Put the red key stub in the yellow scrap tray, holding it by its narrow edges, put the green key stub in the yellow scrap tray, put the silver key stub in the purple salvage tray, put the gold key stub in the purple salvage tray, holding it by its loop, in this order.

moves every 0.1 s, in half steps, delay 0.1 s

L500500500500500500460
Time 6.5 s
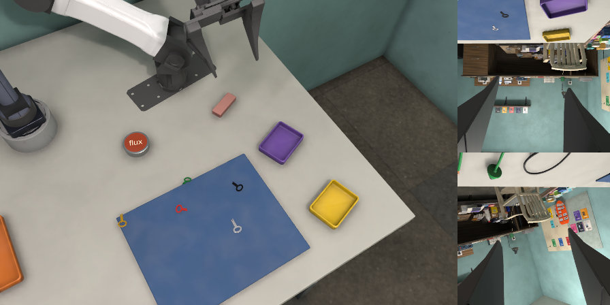C559 R402644238583551479527494596075 L507632368539558429591485538075

L497502497506498506460
L496504493514494514460
L496504487522492520480
L497502486524490522500
L497502486524488522500
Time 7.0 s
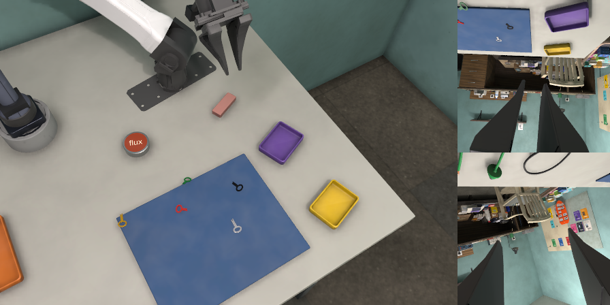C559 R402644238583551479527494596075 L506634366534569437591491540021

L497502486522488520500
L493504481524488516500
L489506477522486509500
L486510474520484503500
L488512473518482502500
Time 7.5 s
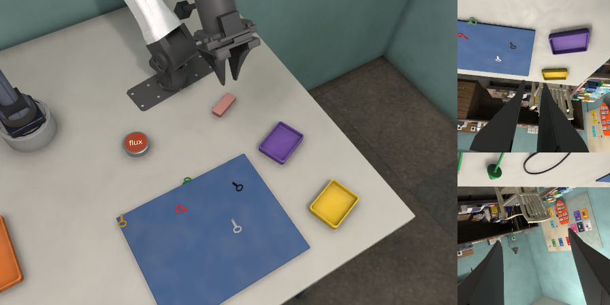C559 R402644238583551480527494596075 L504635362530584455588494548021

L488512470518482499500
L486512469518484499500
L484512469520484498500
L482512467520484498500
L478518460514480492500
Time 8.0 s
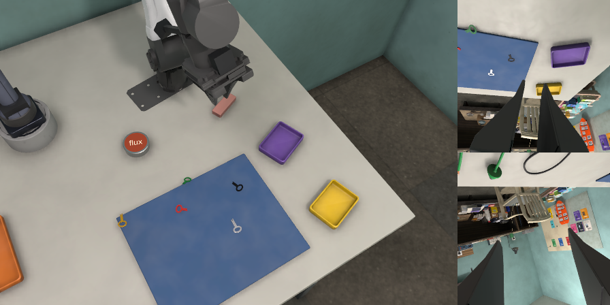C559 R402644238583551479527494596075 L500639354536590477579484559021

L473526449506472483500
L466532441499468479500
L466534436493466479500
L467536437490464481500
L464538437487462487500
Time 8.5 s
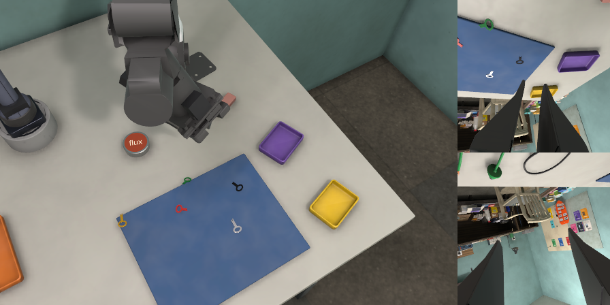C559 R402644238583551479527494596075 L492647340554584488557474578021

L464538437485462490500
L466536436482462493500
L473530446485468495500
L478520460487474498500
L484514471489480500500
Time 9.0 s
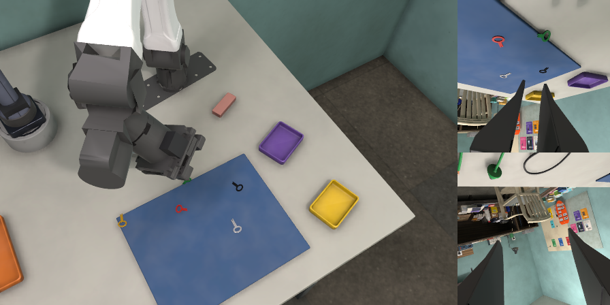C559 R402644238583551479527494596075 L485654328560580494532483593021

L483512474489482500500
L485512476484480501500
L485514473476478501500
L490510479479484501500
L496506490489492500500
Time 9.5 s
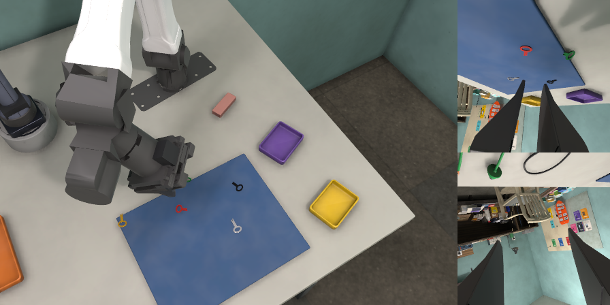C559 R402644238583551480527494596075 L481657321560580493515497599021

hold
hold
L513514496
L526526489497498500500
L527532488
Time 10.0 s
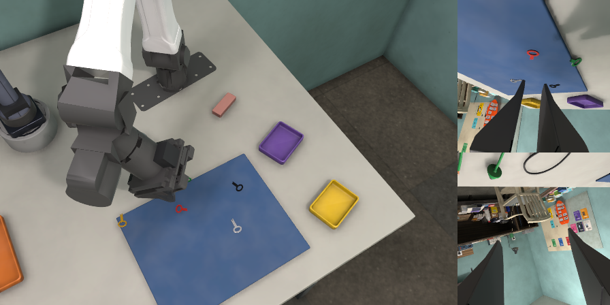C559 R402644238583551479527494596075 L483660319560580492513501599021

L523530489499498499500
L511520495
hold
hold
L504518504503500500493
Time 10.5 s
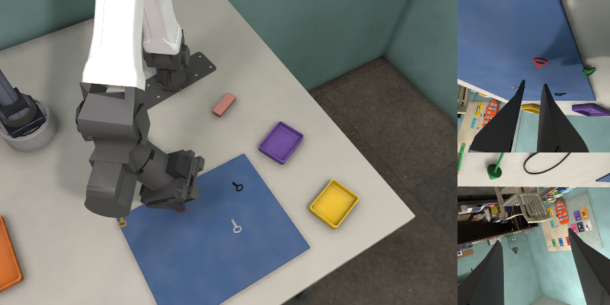C559 R402644238583551480527494596075 L485664318560579491512502599021

L506532506
L506532506
L503522503
L501514499
L500512500
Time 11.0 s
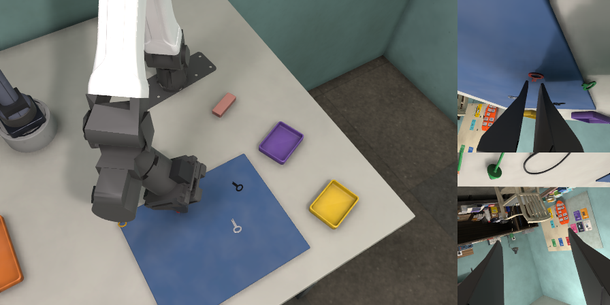C559 R402644238583551479527494596075 L486669318560579492512501599014

hold
hold
L501508504503500500492
hold
hold
hold
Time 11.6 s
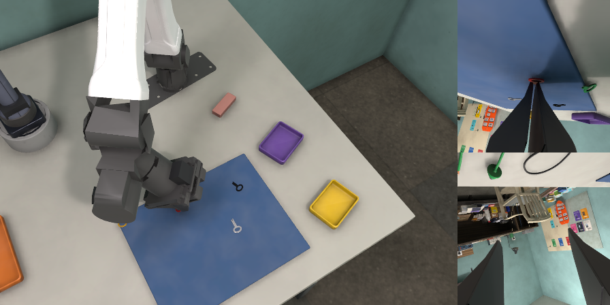C559 R402644238583551479527494596075 L486669318560579492513501599004

hold
L500490503500504500500
L504470501500508500500
L527454502500518500500
L551450501500528500500
L581456500499532501500
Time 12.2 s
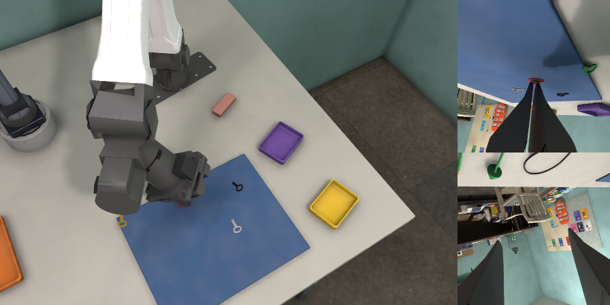C559 R402644238583551480527494596075 L491662319559579485524500597004

L596470504500534500500
L604484510500536500500
L604492513500536500500
L604496513500534500500
L606498512500534500500
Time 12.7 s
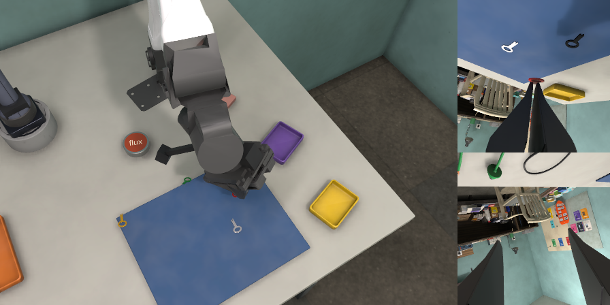C559 R402644238583551480527494596075 L514658320553579470549500587004

L607498510500536500500
L607502510501536501500
L605504507500534500500
L603508506500534500500
L597514506500534500500
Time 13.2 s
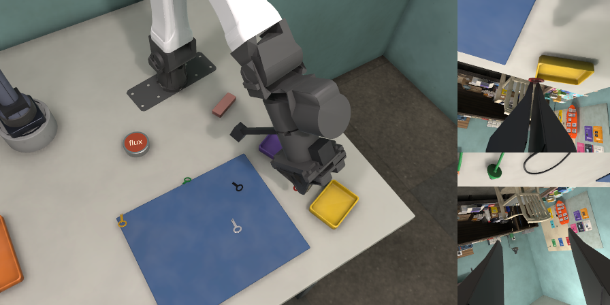C559 R402644238583551479527494596075 L539658322541580456573500569004

L589520503500532500500
L568522504500528500500
L548522504500522500500
L525514503500514500500
hold
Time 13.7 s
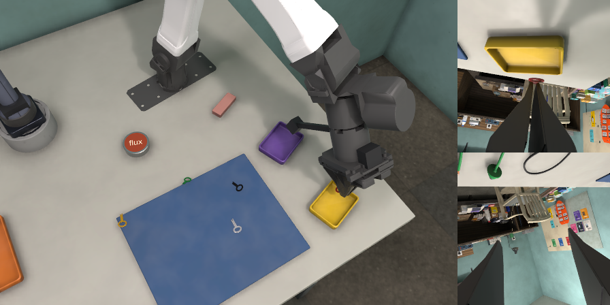C559 R402644238583551480527494596075 L557663322530580447587500549004

hold
hold
L503524500503498503500
L506544500504498504500
L506546503
L499532501501500501510
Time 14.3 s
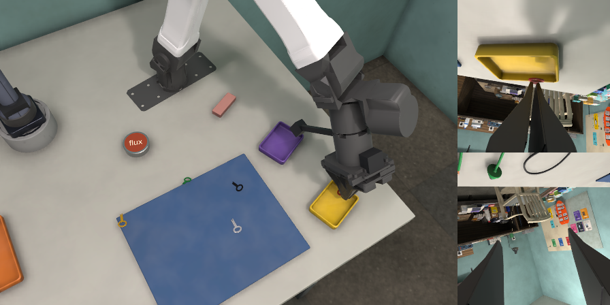C559 R402644238583551479527494596075 L558668322529581449587500549004

L499518501
hold
hold
hold
hold
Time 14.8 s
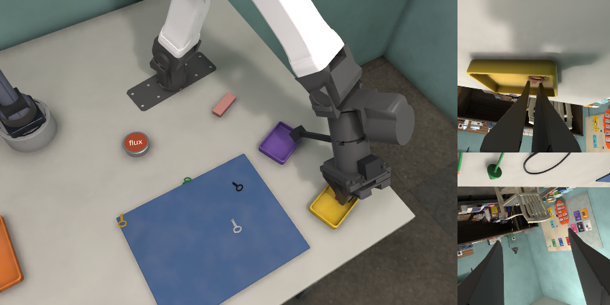C559 R402644238583551479527494596075 L558670322529581448587500549014

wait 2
L499490504503504500500
L496470504503510500507
L477456502506520497500
L458450502504528493500
L435454507503534492500
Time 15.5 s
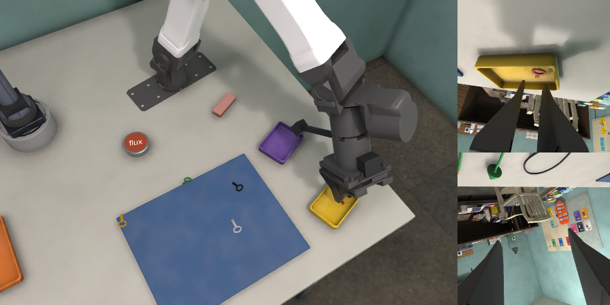C559 R402644238583551479527494596075 L556667323525582449591499542021

L416462508502536490500
L404476510503536492500
L404486510504536493500
L404494512504536493500
L401498512503536492500
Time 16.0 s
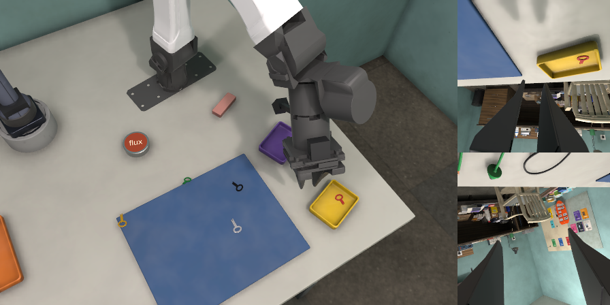C559 R402644238583551479527494596075 L534658325514582444599490511021

L398502512502536490500
L398504512502536490500
L399504514502536490500
L402506514502536490500
L401510515502536490500
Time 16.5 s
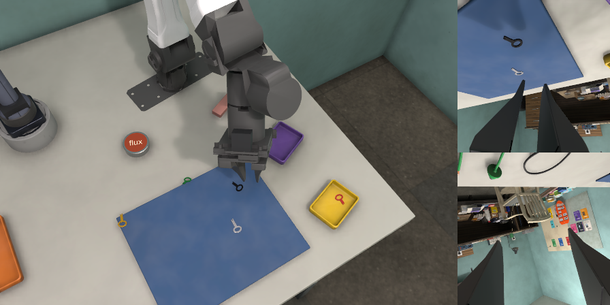C559 R402644238583551479527494596075 L512658327504582442597483483021

L404516518500536492500
L412522515499536490500
L425524511499534490500
L443524508497530491500
L460522505499524493500
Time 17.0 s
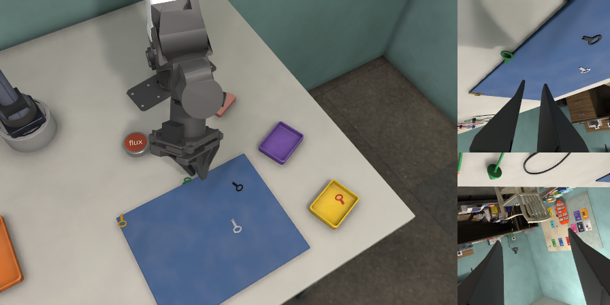C559 R402644238583551479527494596075 L489662330493581442586475455021

L479516504499514496500
hold
L499502501
hold
L499504501499502499493
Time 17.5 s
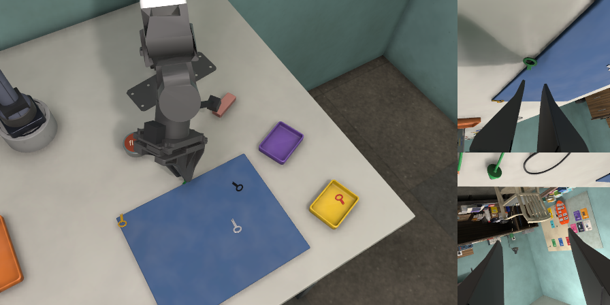C559 R402644238583551479527494596075 L484665331489581442579472446021

L499516501
L497528503
L499528501
L500522500
L499516499
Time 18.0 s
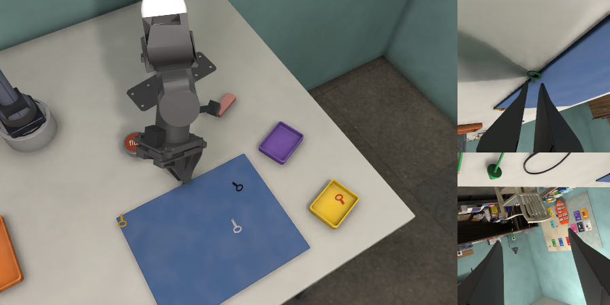C559 R402644238583551479527494596075 L484670331489580442579472446014

L497512500
L500508503500500500500
hold
hold
L499508504500502500492
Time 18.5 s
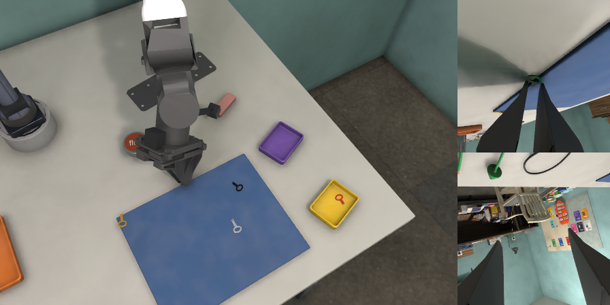C559 R402644238583551479527494596075 L484670331489580441579471446014

L498508507
hold
hold
hold
L500492506504496501497
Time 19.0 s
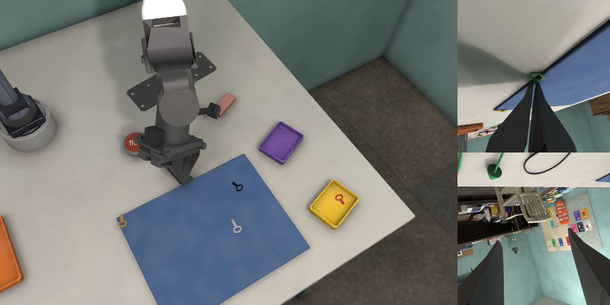C559 R402644238583551479527494596075 L484670331489579440578470446004

L504472504506488503500
L531454495507476504500
L561446483506468509508
L590454475504462510500
L609468475507460510500
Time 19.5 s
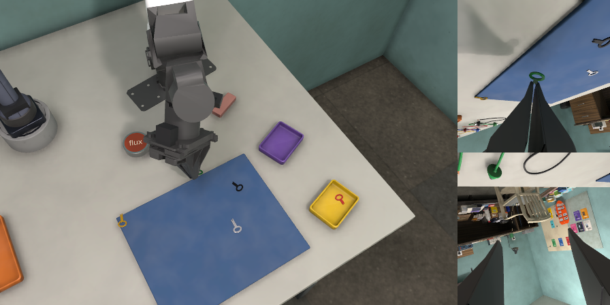C559 R402644238583551479527494596075 L491662330495582443588477459004

L616482477507460510500
L618488478505460511500
L619496479504460513500
L621502478505460514500
L621510478504460513500
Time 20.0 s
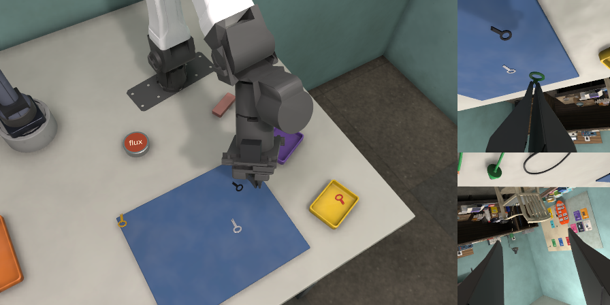C559 R402644238583551479527494596075 L520658323507584447599486490004

L618516478503460514500
L608520479503460514500
L597522479501460513500
L574524484500466511500
L552524491500472511500
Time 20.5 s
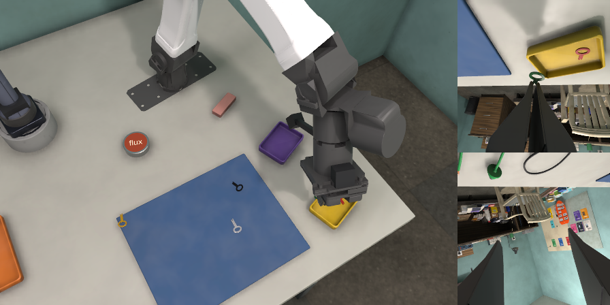C559 R402644238583551480527494596075 L547661317515586451597496523004

L530518496
L513508499500492503500
hold
hold
L504520501
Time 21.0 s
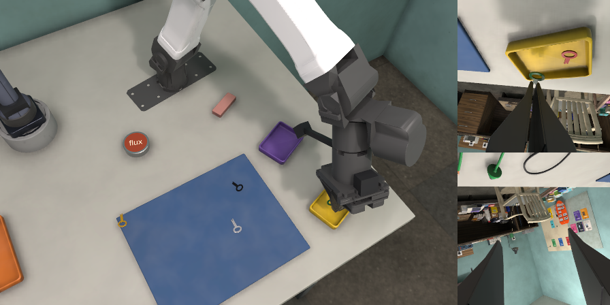C559 R402644238583551479527494596075 L552664316516587453594501533004

L504536501
L501540501
L500532500503500500510
L501520501
hold
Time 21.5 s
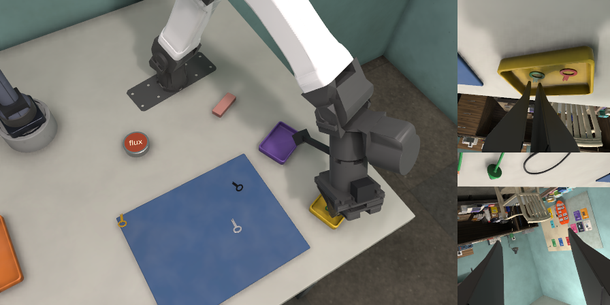C559 R402644238583551480527494596075 L552670316516587453595500533014

hold
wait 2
L499488501500498500500
L496468501499498501507
L483450500497496500500
L462442492494494497500
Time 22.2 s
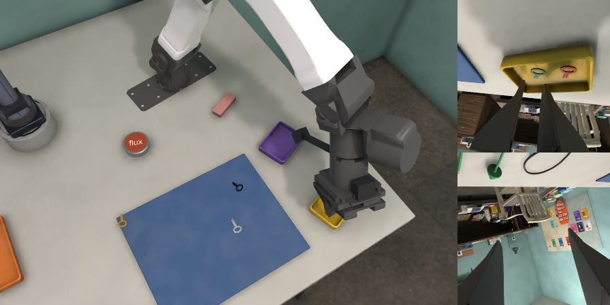C559 R402644238583551479527494596075 L550666316516587453594501534021

L439446489493492496500
L415462487493492496500
L401482490494494497500
L397494491496492499500
L400502491496492499500
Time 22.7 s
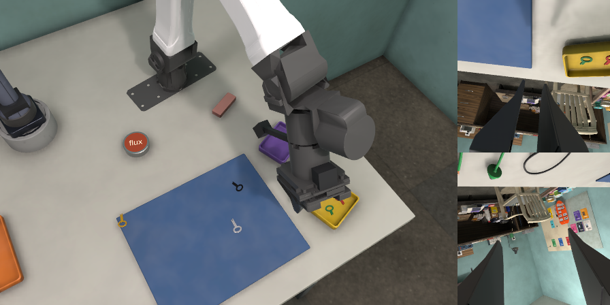C559 R402644238583551479527494596075 L533658313521584449592500539021

L401506490494492497500
L410514490493492496500
L422522492493492496500
L444528493494494497500
L463526497497496497500
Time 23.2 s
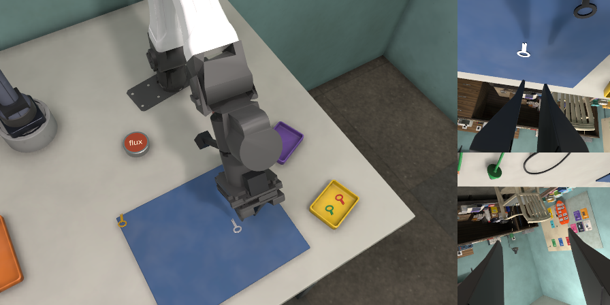C559 R402644238583551479527494596075 L511662311526581447589500545021

L482514498
L493504501499498499500
hold
hold
L497516500499498499493
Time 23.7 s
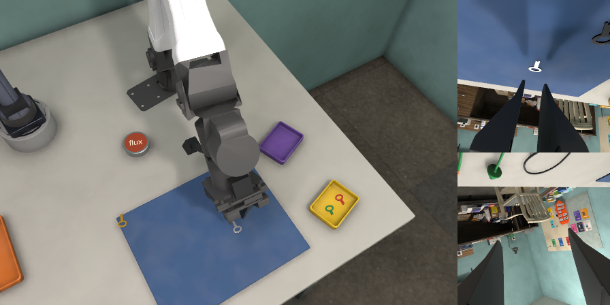C559 R402644238583551479527494596075 L508664311528580447589500546021

L497530503499496499500
L496534504
L500526503
L500516500
L499510499
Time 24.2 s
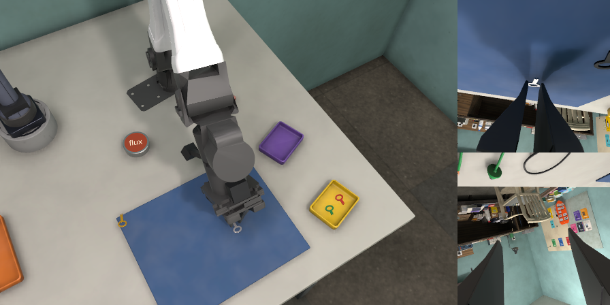C559 R402644238583551479527494596075 L507670311529579446588500548014

hold
hold
L499508504500500500492
L497510506
L496510507501500501500
hold
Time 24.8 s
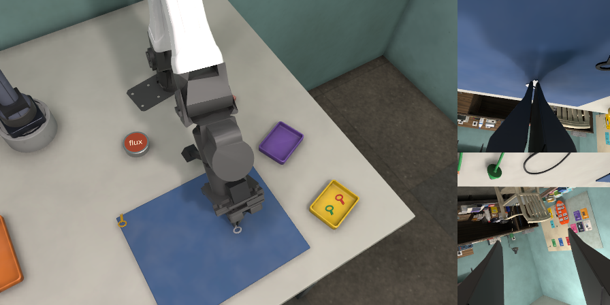C559 R402644238583551479527494596075 L508670311530578445588500548004

L493510510504500501497
hold
L496510510
L496510510503500503508
hold
hold
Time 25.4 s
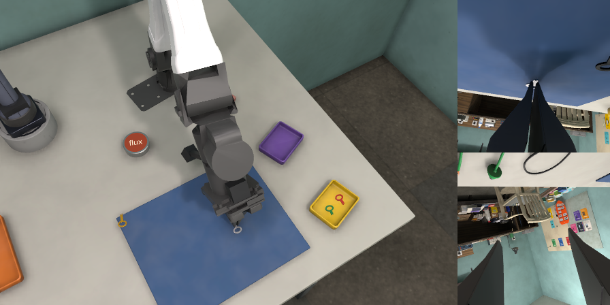C559 R402644238583551479527494596075 L508670311530578445587500548003

L494492508
L497470514
L508450528
L526440544
L543448567500500500500
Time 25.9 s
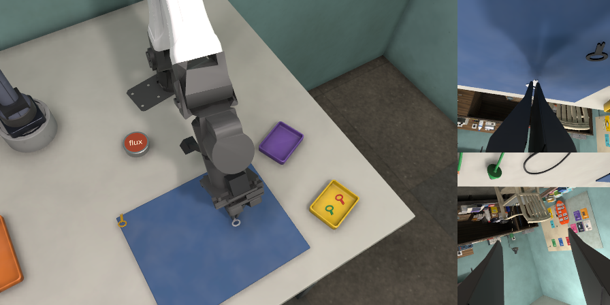C559 R402644238583551479527494596075 L508664315529579447588500548004

L552462583
L555480594
L552496600501502501500
L549508603503502503500
L549514600
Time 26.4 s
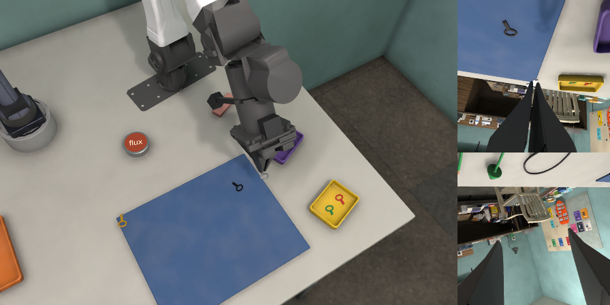C559 R402644238583551480527494596075 L522657336529579447588500548004

L545520590
L540526581
L530528566500500503500
L519528546
L508520526
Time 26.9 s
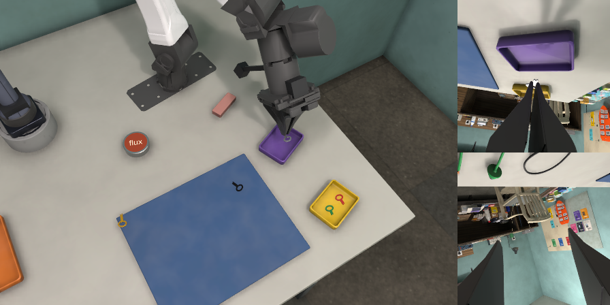C559 R402644238583551479527494596075 L532662355529580447588500548004

hold
hold
hold
L500520497
L500538497
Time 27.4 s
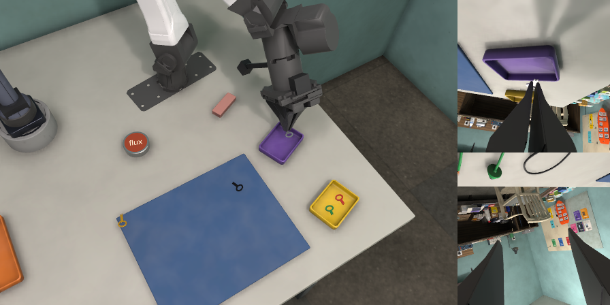C559 R402644238583551479527494596075 L533664358528580447588500548004

L497542500
L497528500500500500510
L500514500
hold
hold
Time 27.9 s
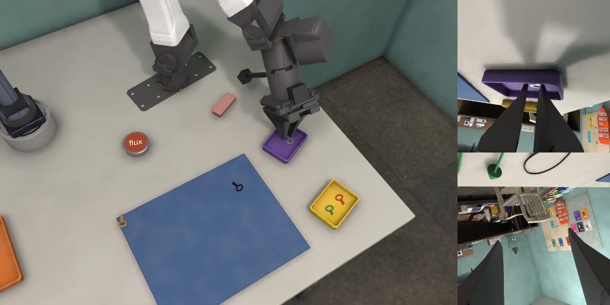C559 R402644238583551479527494596075 L534670358529580447588500548014

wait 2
L493490501504502504500
L489470500507504507513
L472454485513504507500
L452450468517506506500
L430456451517508506500
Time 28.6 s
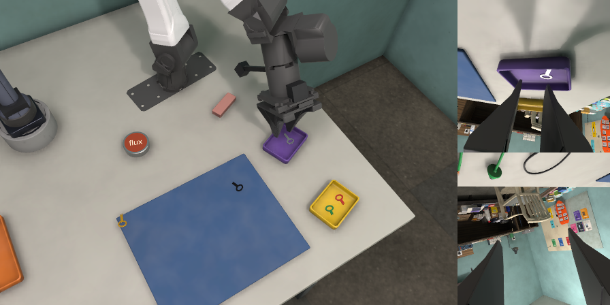C559 R402644238583551479527494596075 L530665356524584451589501546027

L416466445518508507500
L406478443520508506500
L405484445520506506500
L403488443520506506500
L401494440520508506500
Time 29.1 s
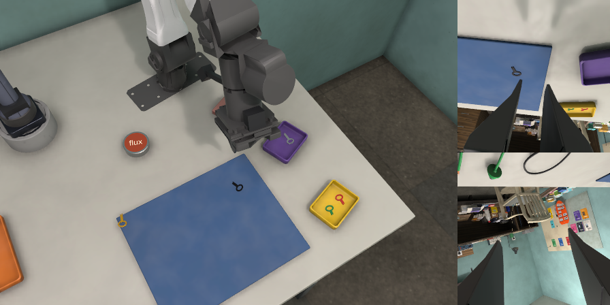C559 R402644238583551479527494596075 L508658342516592464592500540027

L401500440520508506500
L399502442520508506500
L401506440521508507500
L402508442521508507500
L403514443521508505500
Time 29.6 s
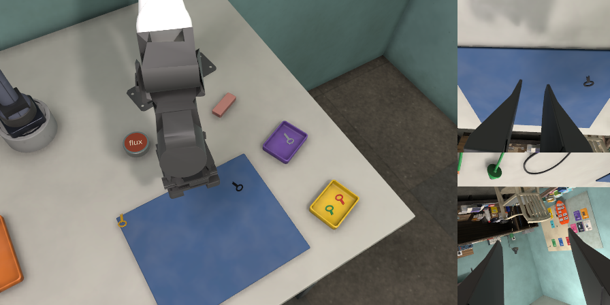C559 R402644238583551479527494596075 L483658327509597479594499533027

L405518445521508505500
L412522449521508505500
L420524455521508505500
L437526466518506505500
L454524475515506505500
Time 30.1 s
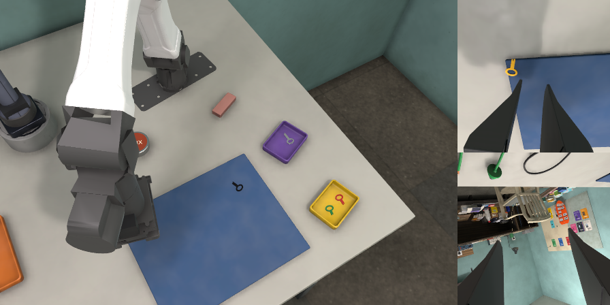C559 R402644238583551479527494596075 L461664314503600497596498526027

L475516488
L489508494
hold
hold
L496516499501498501496
L492528497501496501500
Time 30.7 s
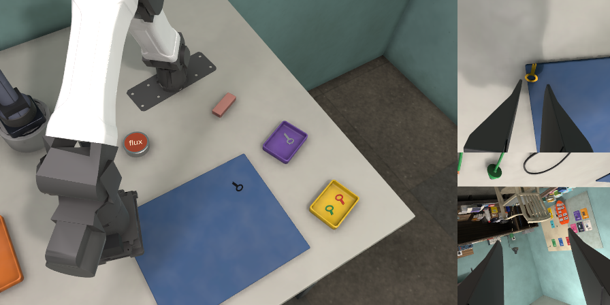C559 R402644238583551480527494596075 L458666312502600500597498525027

L492530500
L496524501501498501500
L497516500
L496512501
hold
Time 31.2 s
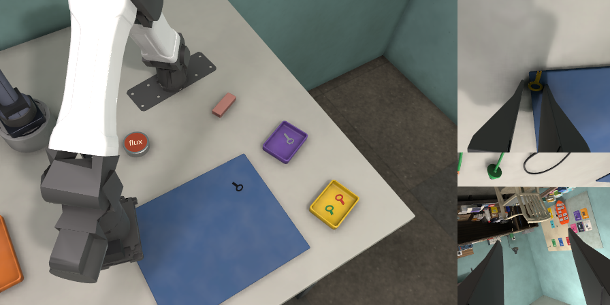C559 R402644238583551479527494596075 L457670311502600500596498526023

L499510501
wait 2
L499510501501500501497
L499512501
L496512501501500501497
hold
L493512501501500501497
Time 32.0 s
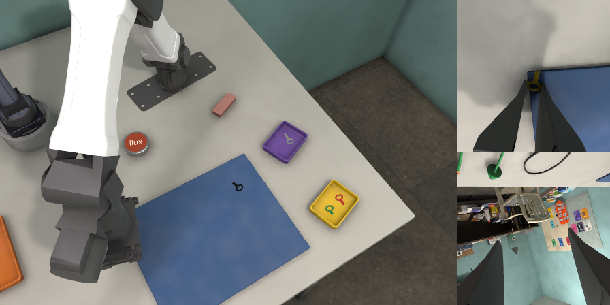C559 R402644238583551479527494596075 L457670311502600500596498526017

hold
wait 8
L496492501
L500472503
L521456513
L542448523
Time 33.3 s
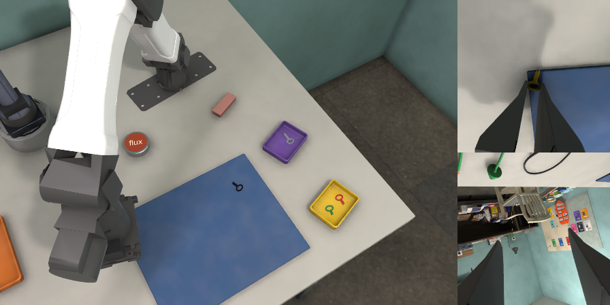C559 R402644238583551479527494596075 L458668312502600502596497527015

L570452535
L588464545
L594480554
L591488557
L591490560
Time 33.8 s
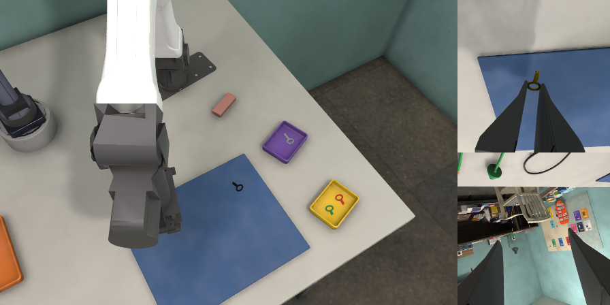C559 R402644238583551479527494596075 L476659321503600500596497527015

L594492560
L595496561501500501500
L594500560
L591502557
L590504555500500503500
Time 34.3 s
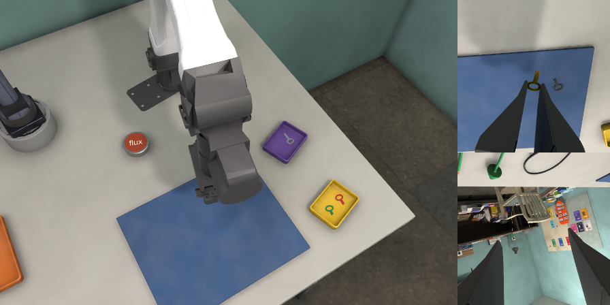C559 R402644238583551479527494596075 L500658335503600502596497527015

L590508558
L590512558
L583518554
L574524545501500504500
L557524534
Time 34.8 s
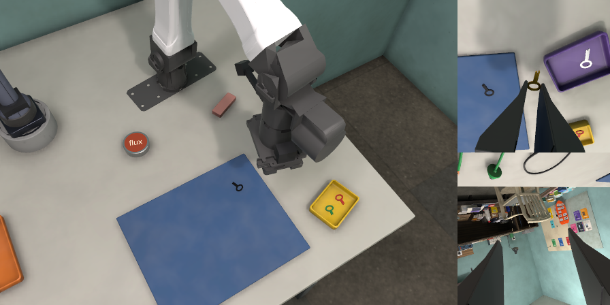C559 R402644238583551479527494596075 L523660348502600502596497527015

L542520523
L525512512
hold
hold
hold
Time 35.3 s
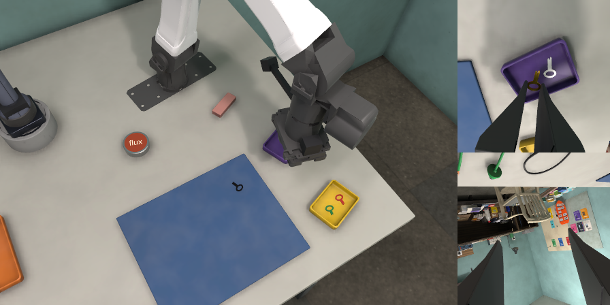C559 R402644238583551479527494596075 L532664354501600503596498527015

L501520499
L503538500
L499542501
L499530501499500501509
L499516501
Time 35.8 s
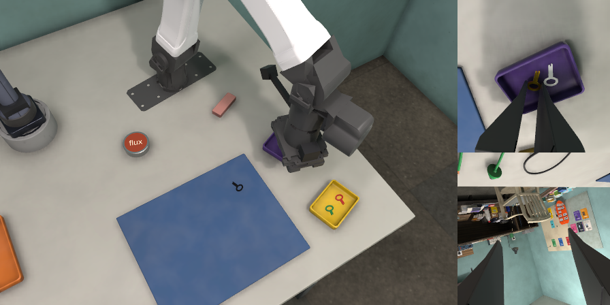C559 R402644238583551479527494596075 L532670354501600503596498527016

hold
hold
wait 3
L500492500494500500500
L499472501490500498500
L493454504479500495500
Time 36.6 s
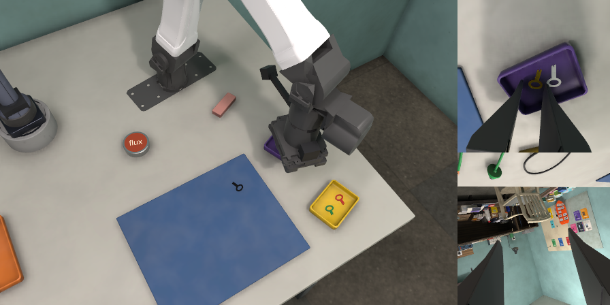C559 R402644238583551479527494596075 L532668354501600500596499527024

L486444508469500491500
L473434518463500491500
L461432526463500491500
L454440530463500491500
L453450532465502492500
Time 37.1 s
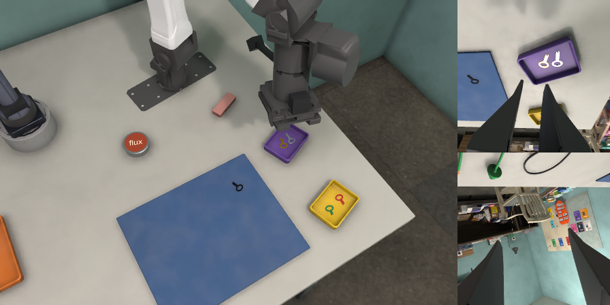C559 R402644238583551479527494596075 L525653358509595470596499527024

L461462526469502494500
L471470519476500495500
L481484510484500498500
L490494504
hold
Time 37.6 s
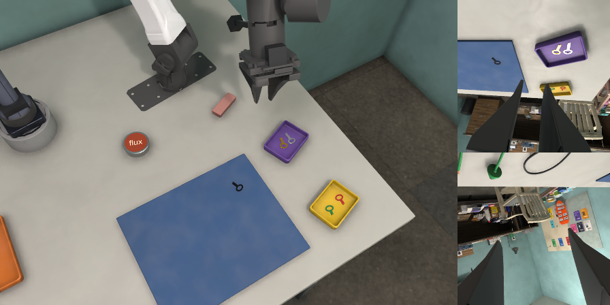C559 R402644238583551479527494596075 L520646362513588454596500527024

hold
hold
hold
hold
hold
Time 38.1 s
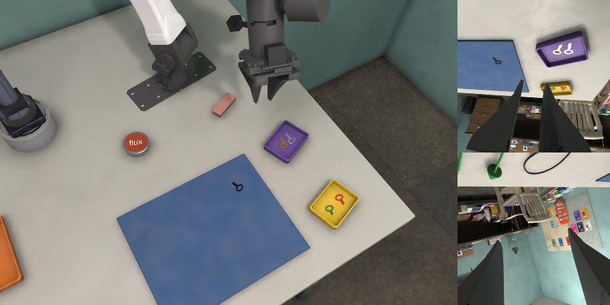C559 R402644238583551479527494596075 L520646362513588454596500527024

hold
hold
hold
hold
hold
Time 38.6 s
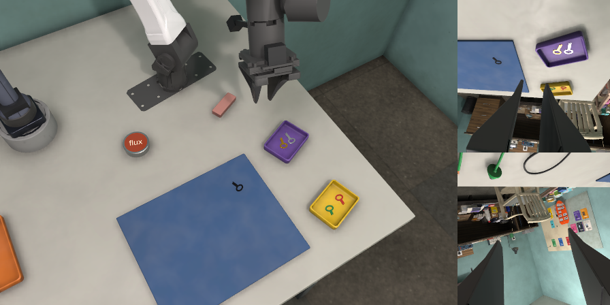C559 R402644238583551479527494596075 L520646362513588454596500527024

done
